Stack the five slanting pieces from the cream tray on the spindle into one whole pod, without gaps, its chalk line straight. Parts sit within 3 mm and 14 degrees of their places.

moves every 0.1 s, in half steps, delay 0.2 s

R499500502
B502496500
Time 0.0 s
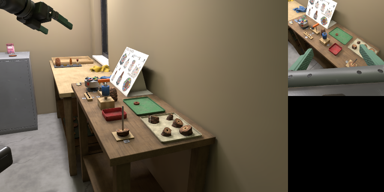C519 R419516474545549575589481459110e300482447

B506485499
B511471499
B515458499
B518450499
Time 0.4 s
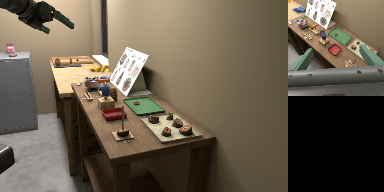C519 R424516475545549575589480459110e306482448

B520447498
B519449498
B516456498
B512467499
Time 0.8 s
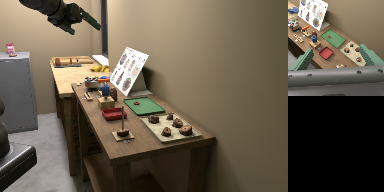C519 R450516476545549575589481459110e330482449

B507481499
hold
hold
hold
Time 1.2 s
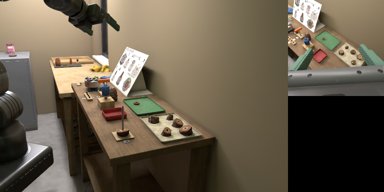C519 R460517477545549575589481459110e340482450

hold
hold
hold
hold
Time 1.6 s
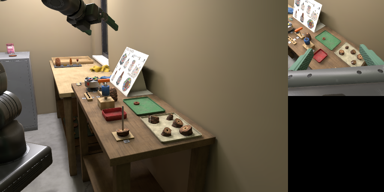C519 R459516476545549575589481459110e340482450

R516518506502500504460
R533538512506502509460
R549554516515510510460
R555558518522520507500
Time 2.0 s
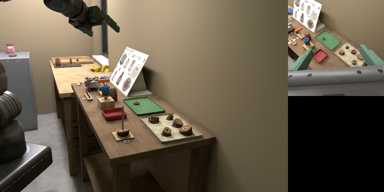C519 R463520478544549575589485458110e345481449

R555556515523526506478
R552552513524528504500
R552552513524530504500
R552552513521532505500
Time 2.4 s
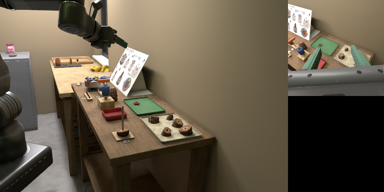C519 R475533481555538574581498441069e354479449

R553554514519532508500
R553556511516532508500
R554558512513534509500
R553560511512534511500
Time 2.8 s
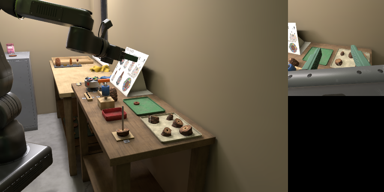C519 R487545484570531564565511425069e365478448

R553562511511534512500
R554562510508536513500
R551560510504536515500
R549560509503534514500
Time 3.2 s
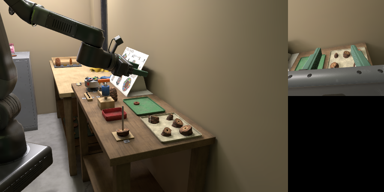C519 R499558486582533547541523412069e378479449

R549560509501534513500
R548562508500534514500
R547560510499534516500
R545558508499534516500
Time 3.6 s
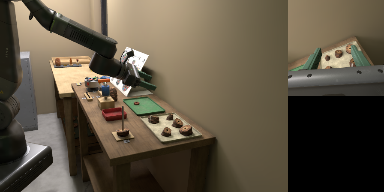C519 R509570487587541528517527405069e390481453

R545558508499534516500
R544556506499534516500
R543556505499534516500
R542554506499532516500
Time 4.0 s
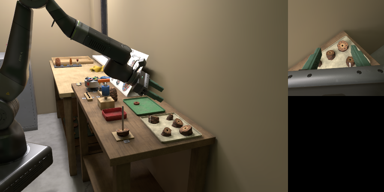C519 R521585489584554502485526405069e409488461

R542554506499532516500
R542554506500532517500
R543556507500532517500
R548558508502530516500
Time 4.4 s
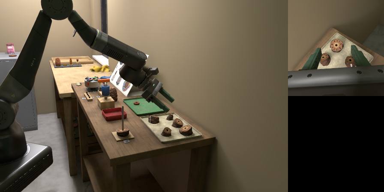C519 R531598491574564482459522412069e424498469

R546552507501520510500
R539540502502510504500
R522520500502504501500
hold
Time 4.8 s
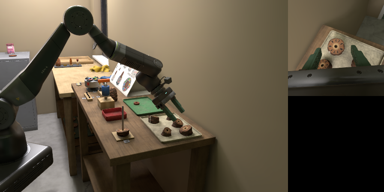C519 R541610492565571471444519420069e438509474

hold
hold
hold
hold
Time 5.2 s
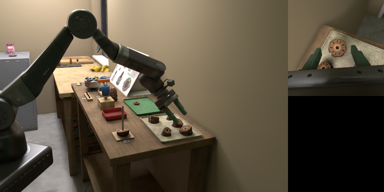C519 R542610492564571471443519420069e439510474

R497496498
hold
R497496498
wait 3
R506516494
R516532491499502497500
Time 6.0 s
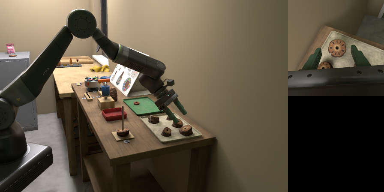C519 R542610492564571471443519420069e439510474

R524542490
R523542491500500500496
R519538493
R513528494
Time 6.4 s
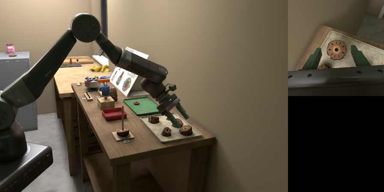C519 R546617491565570470443519420069e445516475

R507514497
R501502498500500500496
hold
R497498498501500498496
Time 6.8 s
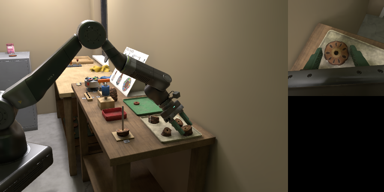C519 R549623490565570470443519420061e447520475

hold
R498498499500500500496
hold
hold
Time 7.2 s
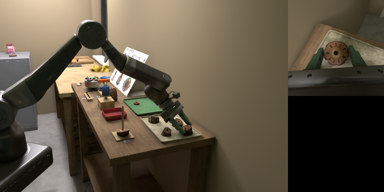C519 R549623490565570471443519420058e447520475

R492474497
R487450494498498499500
R480438491497490493500
R475444488495480489500
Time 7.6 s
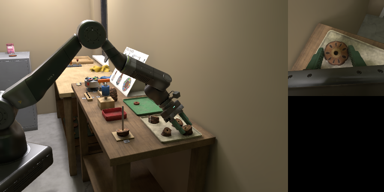C519 R548619490565570470443519420058e445516474

R473454489493472488500
R477464492492468487500
R478468493491466489500
R477470494491464489500
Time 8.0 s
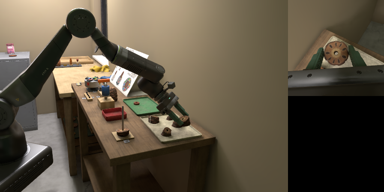C519 R544610488573565477456519412058e438508471

R476470493492464490500
R473470494492464490500
R473472494494464491500
R471474493496464492500
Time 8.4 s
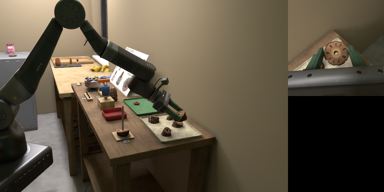C519 R539602486582556497486515402058e429499465

R470472492494464494500
R468472493493464493500
R468474493493464496500
R468476493493464496500
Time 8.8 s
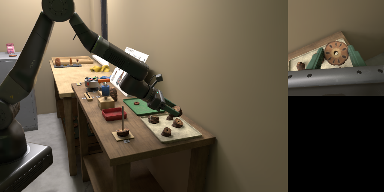C519 R533597485584552517514510402058e422494459

R467476495492462497500
R465476491491462499500
R465476491491464499500
R465476491491464499500
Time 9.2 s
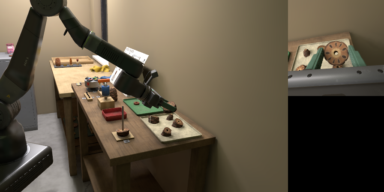C519 R526591483577551538542504409058e416491454

R464478493490464501500
R465480491489464502500
R463480490488464504500
R463482490487466506500
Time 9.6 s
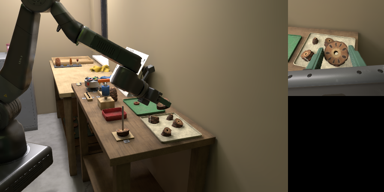C519 R518587481564555553565498424058e412488451

R463484490486466507500
R462484489486466507500
R463486487484466509500
R463488487482468509500
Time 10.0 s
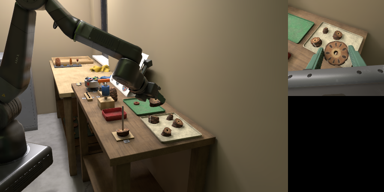C519 R511583479546563562583495444058e409487449

R460492488483468510500
R457494485482470512500
R455502482485478512500
R456504483489486512500
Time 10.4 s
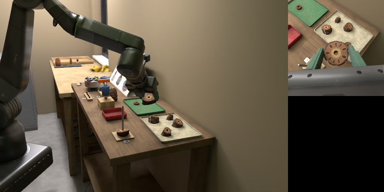C519 R502581475526574562594496467058e408487449

R472504488
R489500495
hold
hold
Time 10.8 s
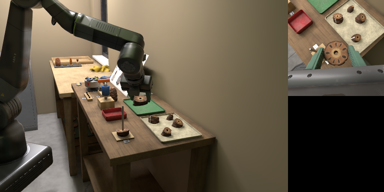C519 R495582472515579559597500475058e407486449

R499500502
hold
R498500503
R499500504
hold
R499500502
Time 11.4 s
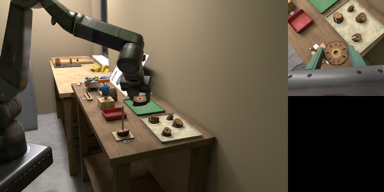C519 R495582472515579559597500475058e407486449

hold
hold
R484498509
R470500516
R462500520498500499500
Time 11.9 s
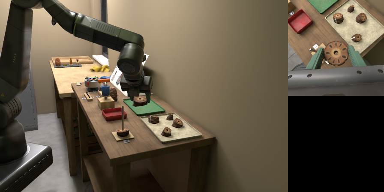C519 R495582473515579559597500475058e406486449

R462500520
R461502522
R463504523
R464504522
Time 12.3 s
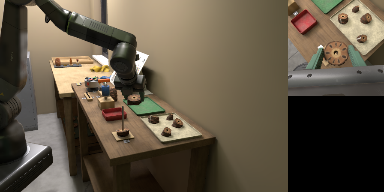C519 R487583477516580558597499475058e399483450

R465504520
R470504516
R477506513
R484508509
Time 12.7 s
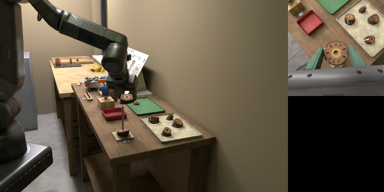C519 R480584482515580558597499475058e394482451

R489508505
R493512503
R496516502498500499500
R497518501
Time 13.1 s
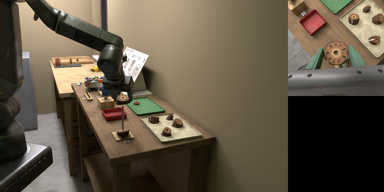C519 R477586483515580558597500475058e394482452

R497518501
R498526499
R498536499
R497546501
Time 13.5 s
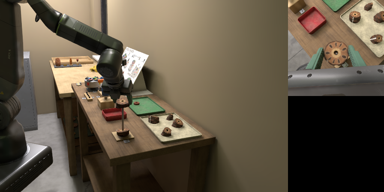C519 R477590483516580558597499475058e397483452

R497554501
R497560501
R498560499
R498556499
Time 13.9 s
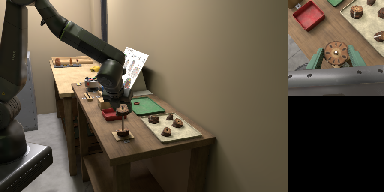C519 R477601483516580558597499475058e406486453

R497552501
R497540501
R498528499
R497514501
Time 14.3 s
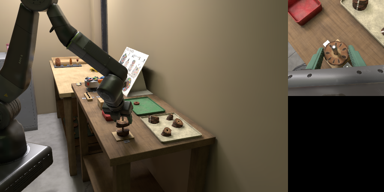C519 R477614483516580558597499475058e415490454

hold
hold
hold
hold
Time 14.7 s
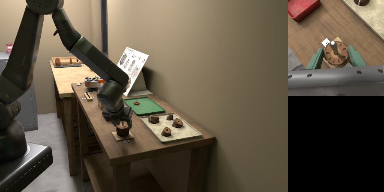C519 R477616483516580558597499475058e416491454

R498498499
R497496498
hold
hold
hold
R497500498500500500519
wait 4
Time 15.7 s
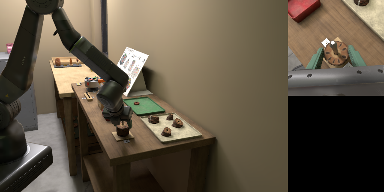C519 R477616483516580558597499475068e416491454

R499500502
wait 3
R498476496
R500450493
R510426499500498493500
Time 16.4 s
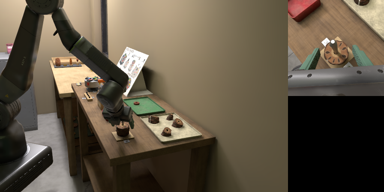C519 R477617483516580558597499475077e416491454

R523414516500496486500
R535412533502496482500
R544420546502494482488
R553436557500492486500
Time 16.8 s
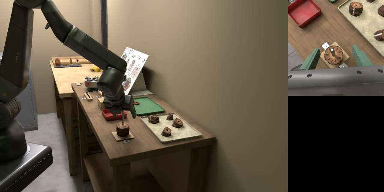C519 R481600485520579558597492477077e403485453

R559456566498492489500
R562488573499492494500
R561518575499492502500
R554546567496494507500
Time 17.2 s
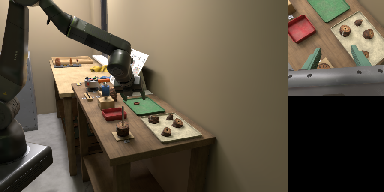C519 R493588498524577559597483483065e406486458

R546562560494496508500
R539572553496496509500
R535574548495498511500
R529562539496498507500
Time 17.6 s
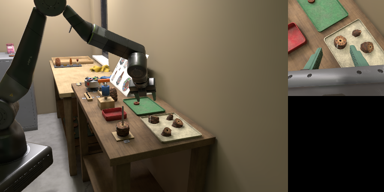C519 R505599512517580558598488488065e423496468

R520546531498498503500
R509522516
hold
R497496498
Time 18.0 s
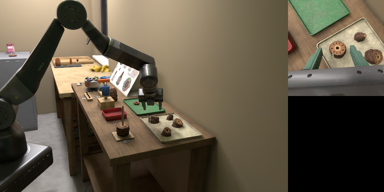C519 R511612520511582556599493490065e432504473

hold
hold
hold
hold
hold
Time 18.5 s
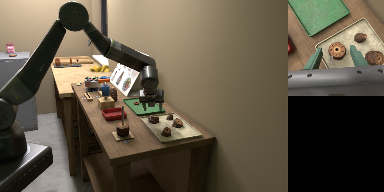C519 R511612520512582556599493489065e432504473

R498498496
hold
R498498499
hold
R499508502
R501524506498500499500
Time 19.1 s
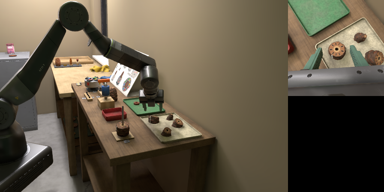C519 R511612520512582556599493489065e432504473

R503538509
R503546509
R504542508500500500497
R503534507
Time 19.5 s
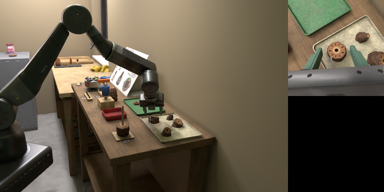C519 R512619522512583555599493489065e436508476

R499520504
R499508502
R498500499501500498497
hold
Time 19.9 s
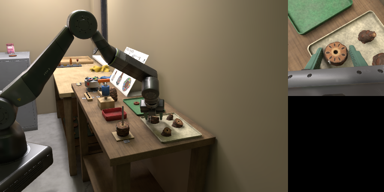C519 R513625523512583555599493489062e439511477

R497498498500500500497
hold
R498496499500500500497
hold
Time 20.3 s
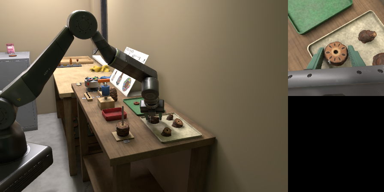C519 R512625523512582555599493489056e439511477

R498498499500500500497
R497486498
R495466497
R487442487501502498500
R476426474504508498500
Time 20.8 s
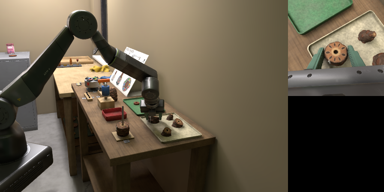C519 R512623523512583555599493489055e437509476

R465418462508512498500
R458420455510516499500
R456424451510518499500
R454428447512520501500
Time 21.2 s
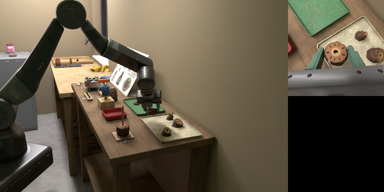C519 R507607516517580558598492482055e424497469

R452432446512520501500
R449434444510520499500
R448440441510522499500
R446450437512522501500
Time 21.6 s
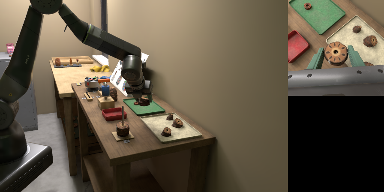C519 R497592505526575561594494467055e407487459

R450468442508518503500
R458490455504514505500
R471504471501508506500
hold
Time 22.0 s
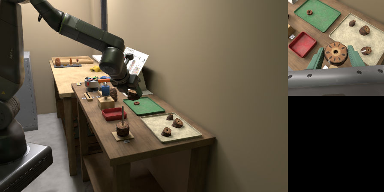C519 R486583492535571561588498453055e392481453

R497500498500500500500
hold
hold
hold
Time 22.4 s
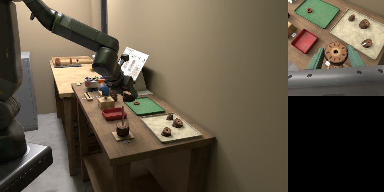C519 R484584489535571561587500451055e391481452

hold
R498500503
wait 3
R492498494
R485500487
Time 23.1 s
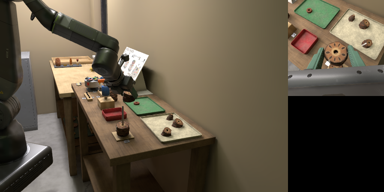C519 R484584490535571561587499451055e391481452

R479502481
R479504481
R481506485
R483508486
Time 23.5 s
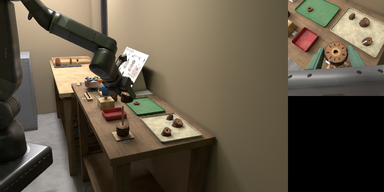C519 R481584486535571561587499451055e389481451

R486510488
R493512493
R497516498
R497516501
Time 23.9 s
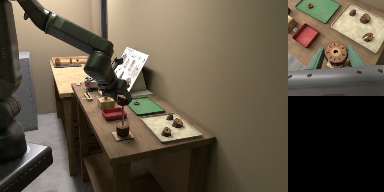C519 R478586483535571561587499451055e388481450

R497518501
R497520501
R497526501
R497534501
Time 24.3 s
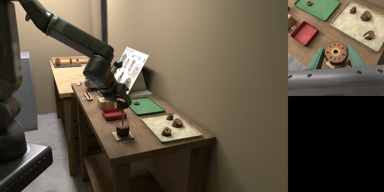C519 R478590483535571561587499451055e392481451

R498548499
R498556499
R499558502
R497554501
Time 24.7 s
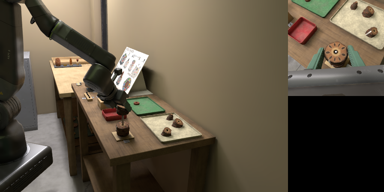C519 R478599483535571561587500451055e400484451

R497542501
R497528501
R497514501
hold
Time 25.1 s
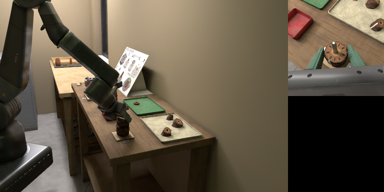C519 R478610483535571561587499451055e409487451

hold
R497500501500500500520
hold
hold
R500500500
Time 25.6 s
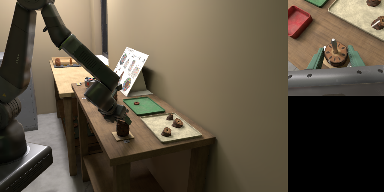C519 R478611483535571561587500451055e410488451

hold
hold
hold
hold
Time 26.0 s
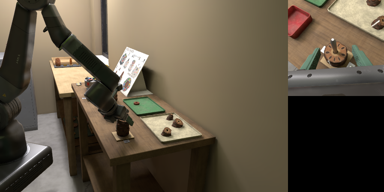C519 R478612483535571561587500451075e410488451

R492476490
R487452479
R490426472502504494500
R501412469503504488500
R529410478505502489500
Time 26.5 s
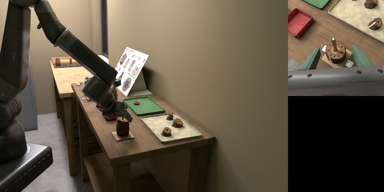C519 R476602479537570561586498450075e400484449

R557420495508498496483
R579446515508494503500
R591472525507490507500
R598494534506488509500
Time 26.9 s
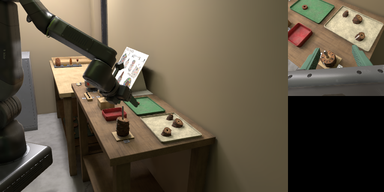C519 R487585477538566565587498451075e396483448

R595506537505488511500
R591516540504488512500
R590522539503488514500
R588530537500488514500
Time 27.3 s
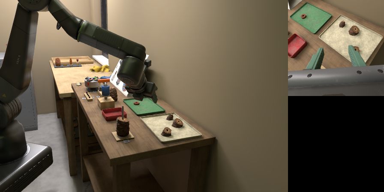C519 R506586484528566570591506458058e412488450

R586538541500490514500
R581546540498490513500
R576552541497490512500
R568558543496492514500
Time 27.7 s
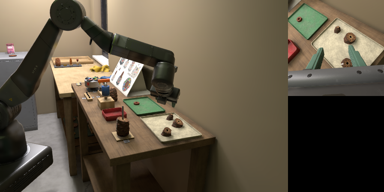C519 R528595494512569571593518467058e439507455

R560560543497492512500
R546554538498494506500
R530542530499496502500
R513520516
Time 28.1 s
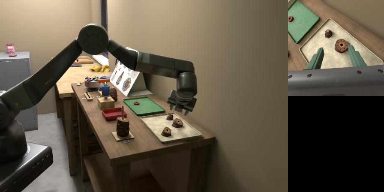C519 R541606502501572570593525472058e453522460

hold
hold
hold
hold
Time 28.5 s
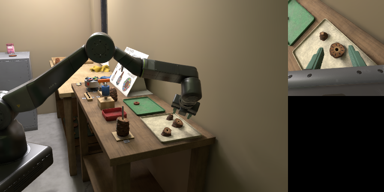C519 R544611505500572569593526473058e457529463

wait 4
R496514507
R496530514
R494540520501500498500
R493542522501500498497
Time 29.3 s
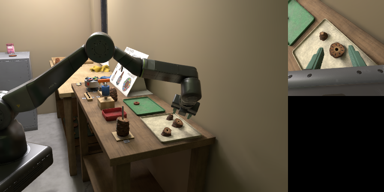C519 R543613506500572569593525473058e458531463

R492536519
R494526513
R496512507500500500497
hold
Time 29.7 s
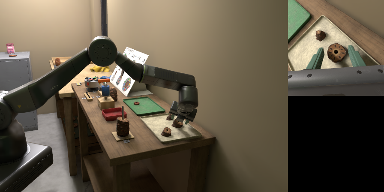C519 R542621510501572570593525473055e459534466

R498498499500500500497
hold
R498498499500500500497
hold
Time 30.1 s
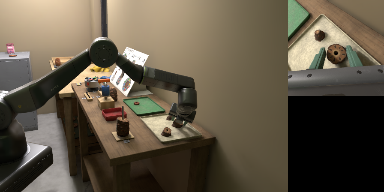C519 R542623511500572570593525473049e460534466

R498498499500500500497
hold
R496494499
R492474497
R488452497501502498500
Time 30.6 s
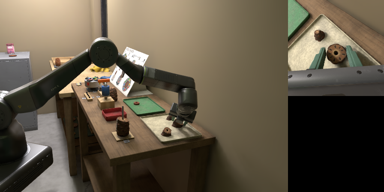C519 R542623511500572570593525473048e460534466

R483444496505510496500
R479450495509520497500
R482460495512526496500
R484468494513532494500
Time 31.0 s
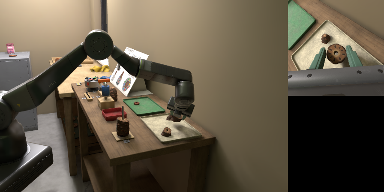C519 R539612510507569572591525467048e453524464

R486474496512534493500
R486476496512534493500
R487476494511534495500
R487476491509536494500
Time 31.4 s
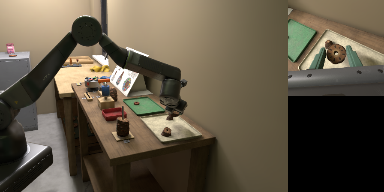C519 R536607509529561574582525448048e445513462

R486478493506536494500
R484478492506536494500
R484478492505536496500
R483478489505536496500
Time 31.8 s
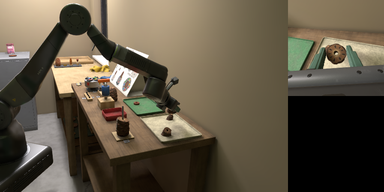C519 R534602508550555566566525429048e436504462

R483478489503536495500
R482478488502536497500
R479478488502536497500
R479480488501536496500
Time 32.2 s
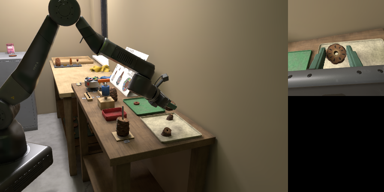C519 R531597505568552551544526414048e427498463

R480480487499536497500
R477480487500536500500
R477482487500534500500
R479484488500530500500
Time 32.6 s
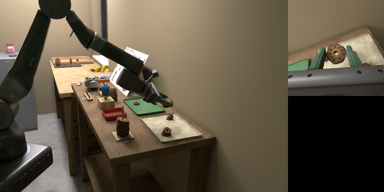C519 R526593502581551531520526405048e418493465

R479482488500532500500
R476482486499534502500
R473482487499536504500
R474482485499536504500
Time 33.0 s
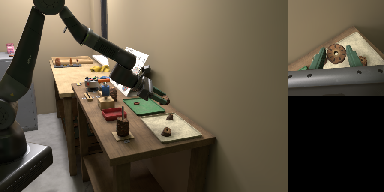C519 R522590500585551510496526403048e413491467

R473482487499536504500
R473484487500536507500
R470484487502536508500
R470484487502536508500
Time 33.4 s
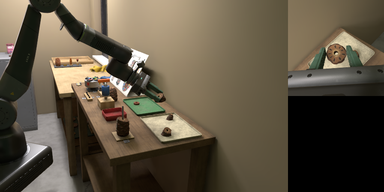C519 R516586497582555486468525409048e409489469

R470484487502536511500
R470486487503534514500
R468488486503534514500
R467490488503534514500
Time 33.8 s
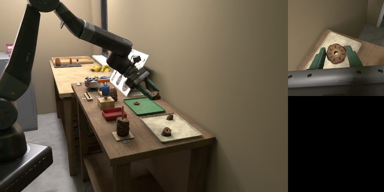C519 R510583494571562466443522421048e407489470

R468490490503532517500
R468492490503532517500
R465494488504532519500
R462496489503530521500
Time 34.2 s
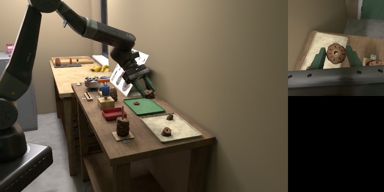C519 R504582492555569454425517436048e408489471

R460498488501526520500
R456502487500520517500
R463504490501512513500
R482502495
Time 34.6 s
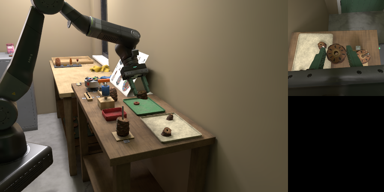C519 R495582489532577445411504455048e410491472

hold
R497498501
hold
hold
R485498490
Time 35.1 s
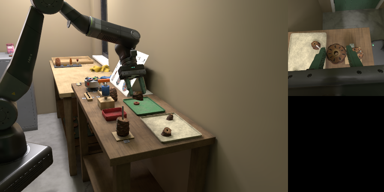C519 R493582489528578445410502457048e410490472

R471500483
R461500479
R461500479
R461502479
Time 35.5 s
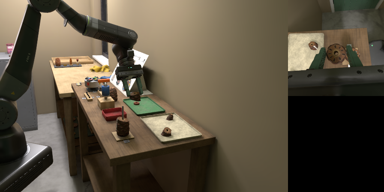C519 R488582486529578445410502456048e406488469

R464504478
R467506480
R472506484502500501500
R480506491
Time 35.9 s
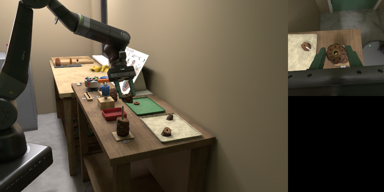C519 R480584481529578445410502456048e401486466

R487508494
R492512497
R496516499
R497518501
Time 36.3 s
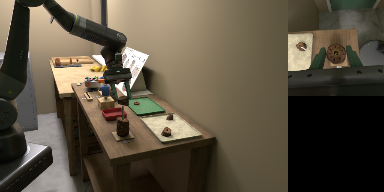C519 R478585480528579445410502456048e400485465

R498518499
R498526499
R498536499
R497546501
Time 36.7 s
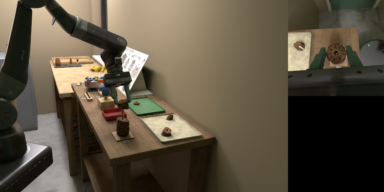C519 R478591480528579445410502456048e402486467

R497550501
R497542501
R497528501
R497512501
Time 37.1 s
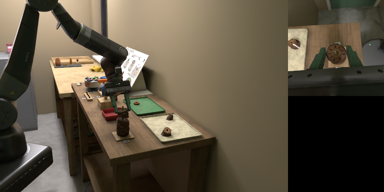C519 R478601480528579445410502457048e408489470

hold
R498500499
hold
hold
hold
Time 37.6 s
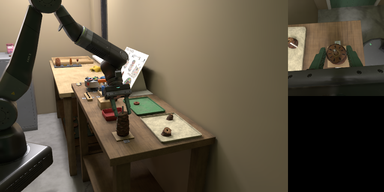C519 R478603480528579445410502456048e409490471

R497498501500500500522
R497500501
hold
hold
hold
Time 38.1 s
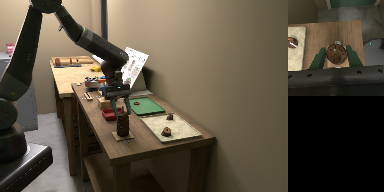C519 R478603480528579445410502456048e409490471

hold
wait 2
R494476508
R494450520
R507430529504496493500
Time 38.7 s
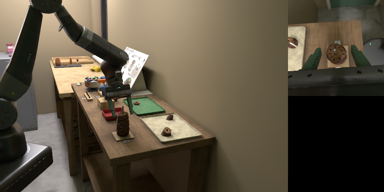C519 R478603480528579445410502456070e408489471

R530426530507494490500
R564448524506494492500
R591482515504494498481
R604512507501494506500
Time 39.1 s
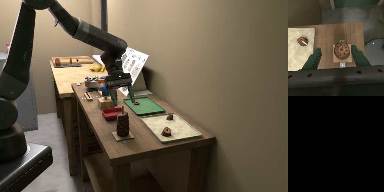C519 R482588486533579449412508454070e404487469

R601532503500494507500
R595548499499492509500
R588556499498492511500
R580566499498490511500
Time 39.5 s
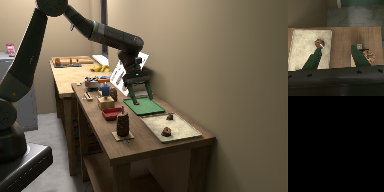C519 R504592488532581451413504450051e421497473

R573570499498490511500
R556562499497494508500
R538548497499496504500
R517524497
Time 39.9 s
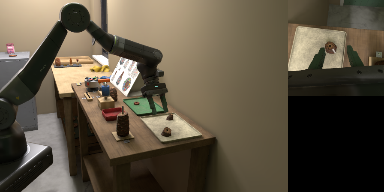C519 R522607488528583451417495445051e438510476

hold
R497498501
hold
hold
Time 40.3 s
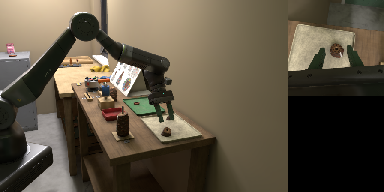C519 R525611487527583451417494444051e440513476

hold
R499516494
R501534488499502502500
R502544487
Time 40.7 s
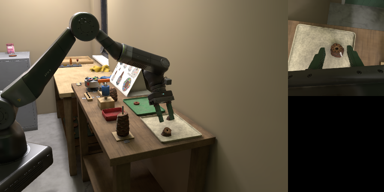C519 R526613487528583451417494444051e441513476

R502544487500500500497
R501538488
R498530492
R498516496
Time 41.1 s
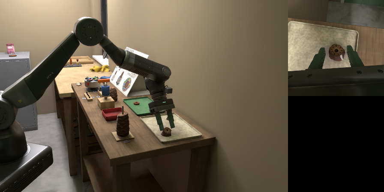C519 R527622485526583451417493444051e445518476

hold
R498498499500500500497
hold
R498498499500500500497
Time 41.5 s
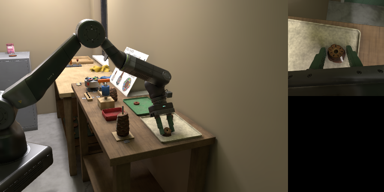C519 R527625484526583451417493444045e446519477

hold
R497498498500500500497
hold
hold
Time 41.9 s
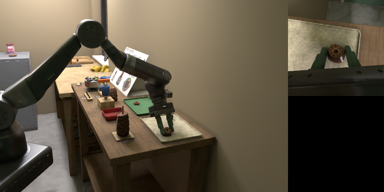C519 R527625484526583451417493444042e446519477

hold
R496476499
R491454499499498497500
R478436497501492496500
R466430497501484496500
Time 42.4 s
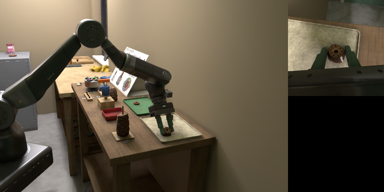C519 R526623484526583451417493444042e445518476

R458430494500476493500
R453436495498470492500
R448438494497468491500
R447440496497468491500
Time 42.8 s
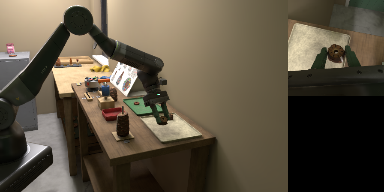C519 R519608484537581455426497433042e429502472

R446442495497468491500
R445444496497468491500
R441446494497468491500
R438450495497468491500
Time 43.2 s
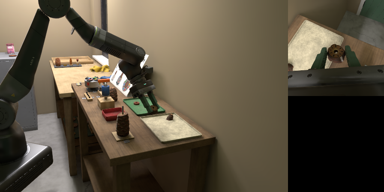C519 R509596483551577463442500418042e416492467

R436458495497470491500
R436466495497472491500
R441484494496478495500
R448498494496486499500
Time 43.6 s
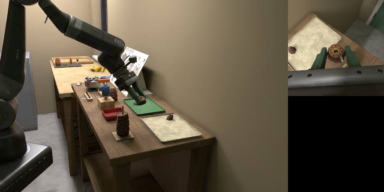C519 R494585482566572477466501406042e391482458

R471504497
hold
hold
hold
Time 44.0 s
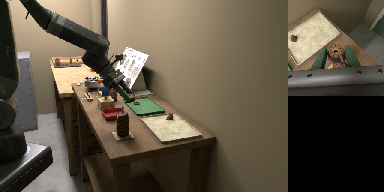C519 R486584481569570481475499403042e385480456

hold
R497498501
hold
R496500502
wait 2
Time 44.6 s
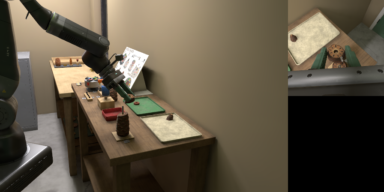C519 R486584481568570481474499403042e385480456

hold
R487500501
R476502500
R471504500500498500500
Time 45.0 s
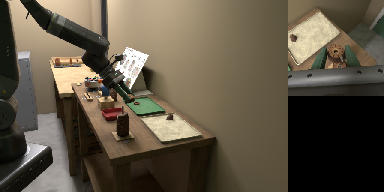C519 R485585481568570481474499403042e385480456

R473506501
R478510500
R486512500
R493516500
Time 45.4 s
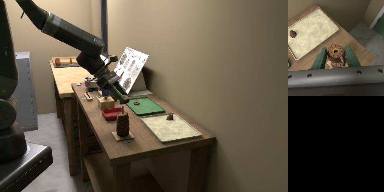C519 R479586481569570482475499403042e382480455

R497518501
R499518502
R497518501
R497526501
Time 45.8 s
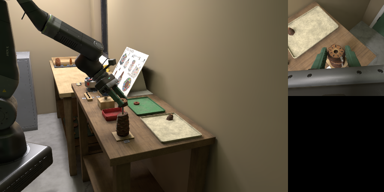C519 R479590481568571482475499403042e384480456

R498534499
R498534499
R497528501
R499514502
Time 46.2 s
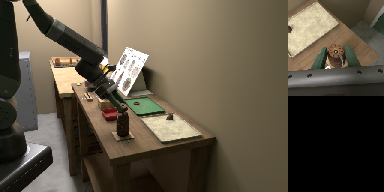C519 R479597481568571482475499403042e390481459

hold
R498498499
hold
hold
hold
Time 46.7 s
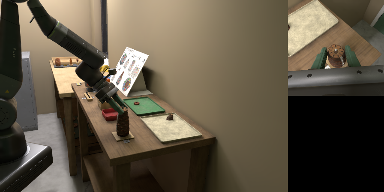C519 R479599481568571482475499403042e391482460

hold
R500500500
hold
hold
R500500500500500500521
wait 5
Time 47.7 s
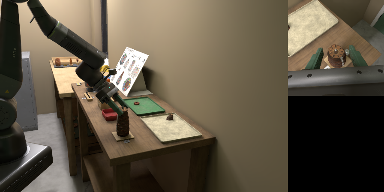C519 R479599481568571482475499403063e392482460

hold
R487478506
R481456514
R497444534502500497500
R522446553503502495500
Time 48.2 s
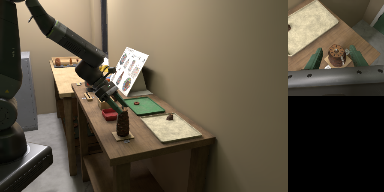C519 R477594483568571482475499403063e387481458

R550470565502508501500
R569494566500514507480
R580510564499518509500
R581516559502520508500
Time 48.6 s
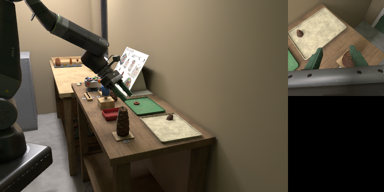C519 R487588495567571479469500405063e393483464

R580520556503522509500
R580522556503522509500
R577526557503520509500
R576528556505520511500
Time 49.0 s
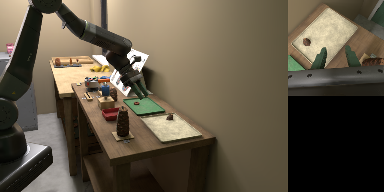C519 R505592508556577469454498411043e413493476

R576532556507520512500
R575540553508518510500
R570550547508516510500
R563554542508516510500
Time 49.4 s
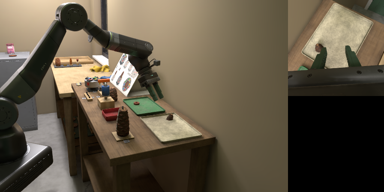C519 R522600521544583465441497419043e432510487

R548552532504510508500
R534542521503504502500
R515522510503502499500
hold
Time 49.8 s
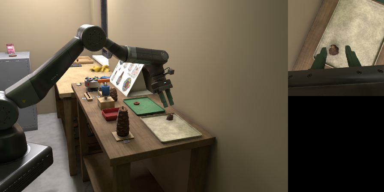C519 R533612528536586464435495424043e445527494

hold
hold
R498498499
hold
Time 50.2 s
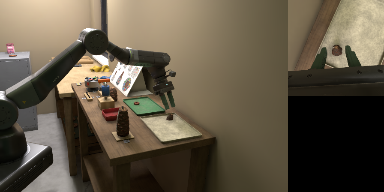C519 R534612529536586465435496424043e445528494

R499506497
R503524492
R504538491
R503544492
R502540494500500500497
R500534493500500500496
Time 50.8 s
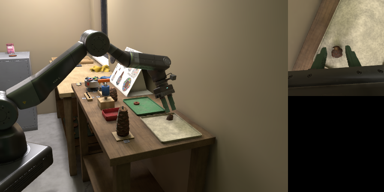C519 R535619528536586465435496424043e447531494

R501520496
hold
R497500498500500500497
R497498498
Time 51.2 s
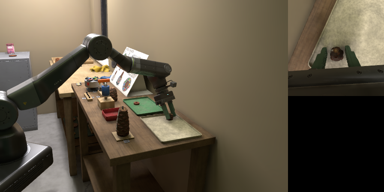C519 R536625527536586465435496424039e449534494

R498498499501500498497
hold
R498498499500500500497
hold
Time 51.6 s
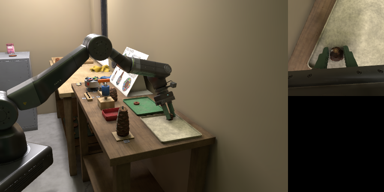C519 R536625527536586465435496424034e449533494

hold
R493472496500500500496
R488448489499498497508
R486442481496490492500
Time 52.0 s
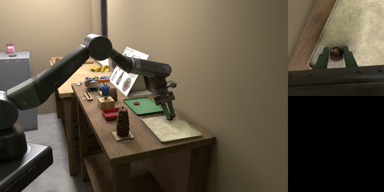C519 R536625527536586465435496424033e448532494

R484452477493480488500
R486462481492474483500
R490470483492470480500
R490476486491468482500
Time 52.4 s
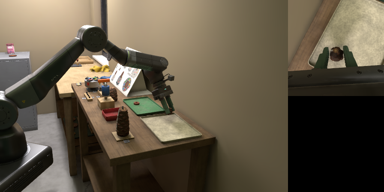C519 R533615523543584465441497419033e443523491

R492476487492466483500
R491476489494466484500
R489478488493466486500
R489478488493466486500
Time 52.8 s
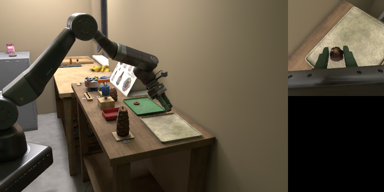C519 R531609520563573475465499406033e433510486

R489480488494466487500
R487480487496466488500
R487480487497464486500
R486478488497464486500
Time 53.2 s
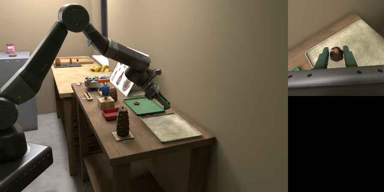C519 R529605518575565490490496401033e427503481

R483480489496464488500
R483480489495464489500
R483480489497464491500
R483480486499464490500
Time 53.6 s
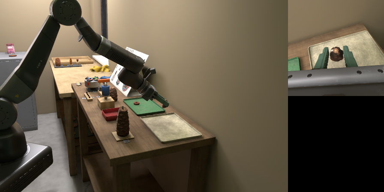C519 R527601516581558508514494401033e424499476

R482482488498464492500
R482486491497470493500
R487486491499476494500
R488488492499480494500
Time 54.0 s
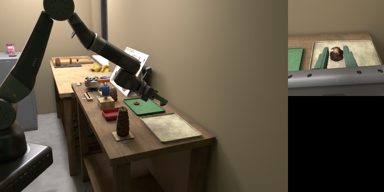C519 R523597513579552531542490410033e420495469

R487488491499476494500
R482486491499470494500
R479484488497464493500
R477484487496462495500
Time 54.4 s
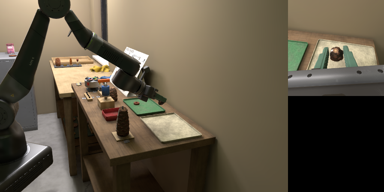C519 R521595512575550542555487417033e419493465

R477484484496462495500
R477482484496464495500
R477484487496464495500
R477486487495462497500
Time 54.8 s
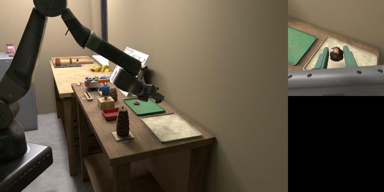C519 R516591508561548563577482439033e418492459

R477486484494462498500
R476486486494462498500
R476486486494462498500
R476488486494462498500
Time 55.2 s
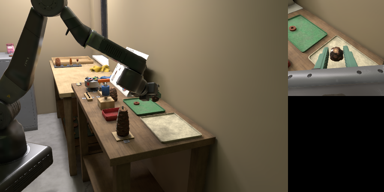C519 R511588505542550575591478464033e419492455

R477488484493464500500
R477490484492464502500
R475492483490462501500
R476492482490462501500
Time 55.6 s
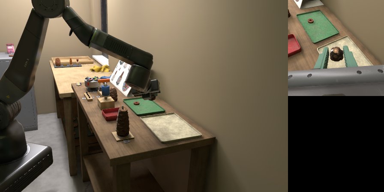C519 R506586502520554582597476492033e422494454

R476490482489464502500
R475492480488464504500
R473494482487464506500
R476494482488464507500
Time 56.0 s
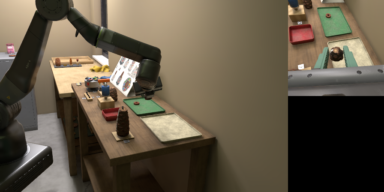C519 R501584497497561579595478521033e425496453

R476496479487466508500
R473496475486466510500
R468498472485470512500
R466504468487478513500
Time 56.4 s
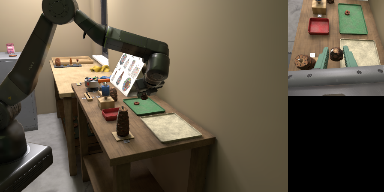C519 R496583493473567569587487547033e430499455

R473504472492488512500
R486502486
R495500497499498502500
hold
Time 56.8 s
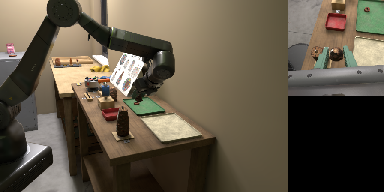C519 R491584487458569559580498559033e431500455

hold
hold
R483500496501500498500
R470500494
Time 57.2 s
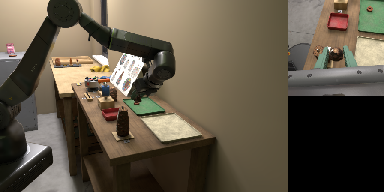C519 R491584486458570558580498560033e431500456

R464500493
R462502492500498500500
R461504490
R462506492501498498500
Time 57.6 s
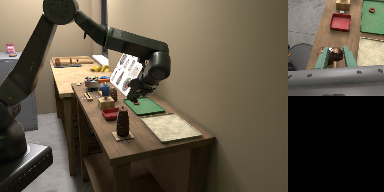C519 R485585485458569559580498560033e427497455

R468506493
R473506494
R482510495
R489510498
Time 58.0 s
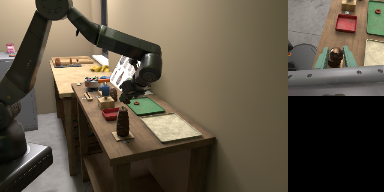C519 R477586484458569559579496561033e423494454

R494514498
R496516499
R497518501
R499518502
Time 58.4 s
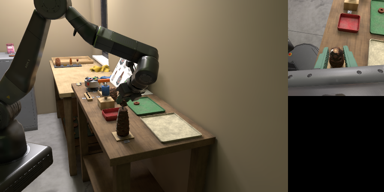C519 R475589483458569558579497561033e423495454

R499516502
R498512499
R498506499
R497502501
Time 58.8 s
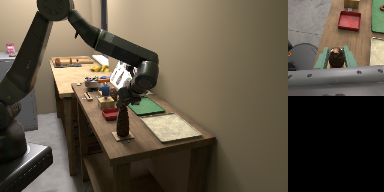C519 R476593483458569558579497561033e425496454

hold
hold
R497500501500500500521
hold
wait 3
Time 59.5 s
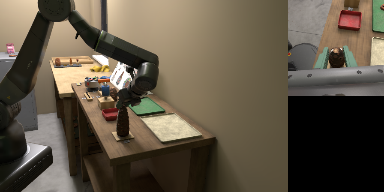C519 R475593483458569558579497561033e425496454

hold
R499490497
R506474492
R510456485
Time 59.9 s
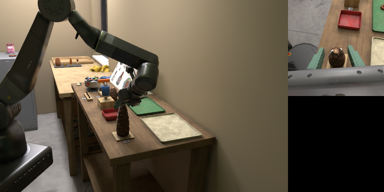C519 R476593483458569558579497561054e425496454

R513444480
R514438476
R514434476
R513440480
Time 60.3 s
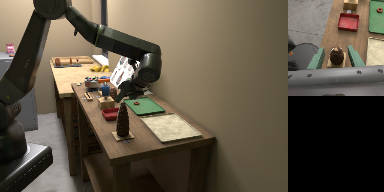C519 R479582479458569558579497561054e422494452

R511452483
R507468490
R501484496
hold
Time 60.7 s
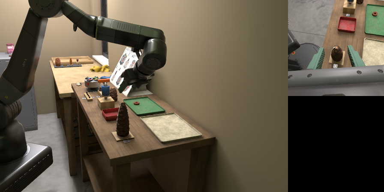C519 R482571475458569558579497561054e420493450

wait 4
R497500501
hold
R499500502
hold
hold
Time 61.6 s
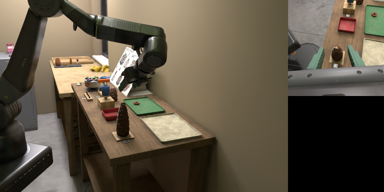C519 R481571475458569558579497561054e420493450

hold
hold
hold
hold
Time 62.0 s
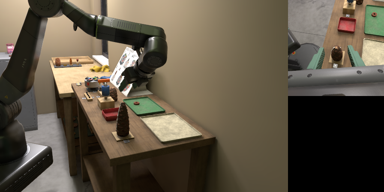C519 R482571475458569558579497561054e420493450

hold
hold
hold
hold
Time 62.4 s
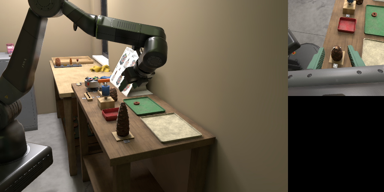C519 R482571475458569558579497561054e420493450

done
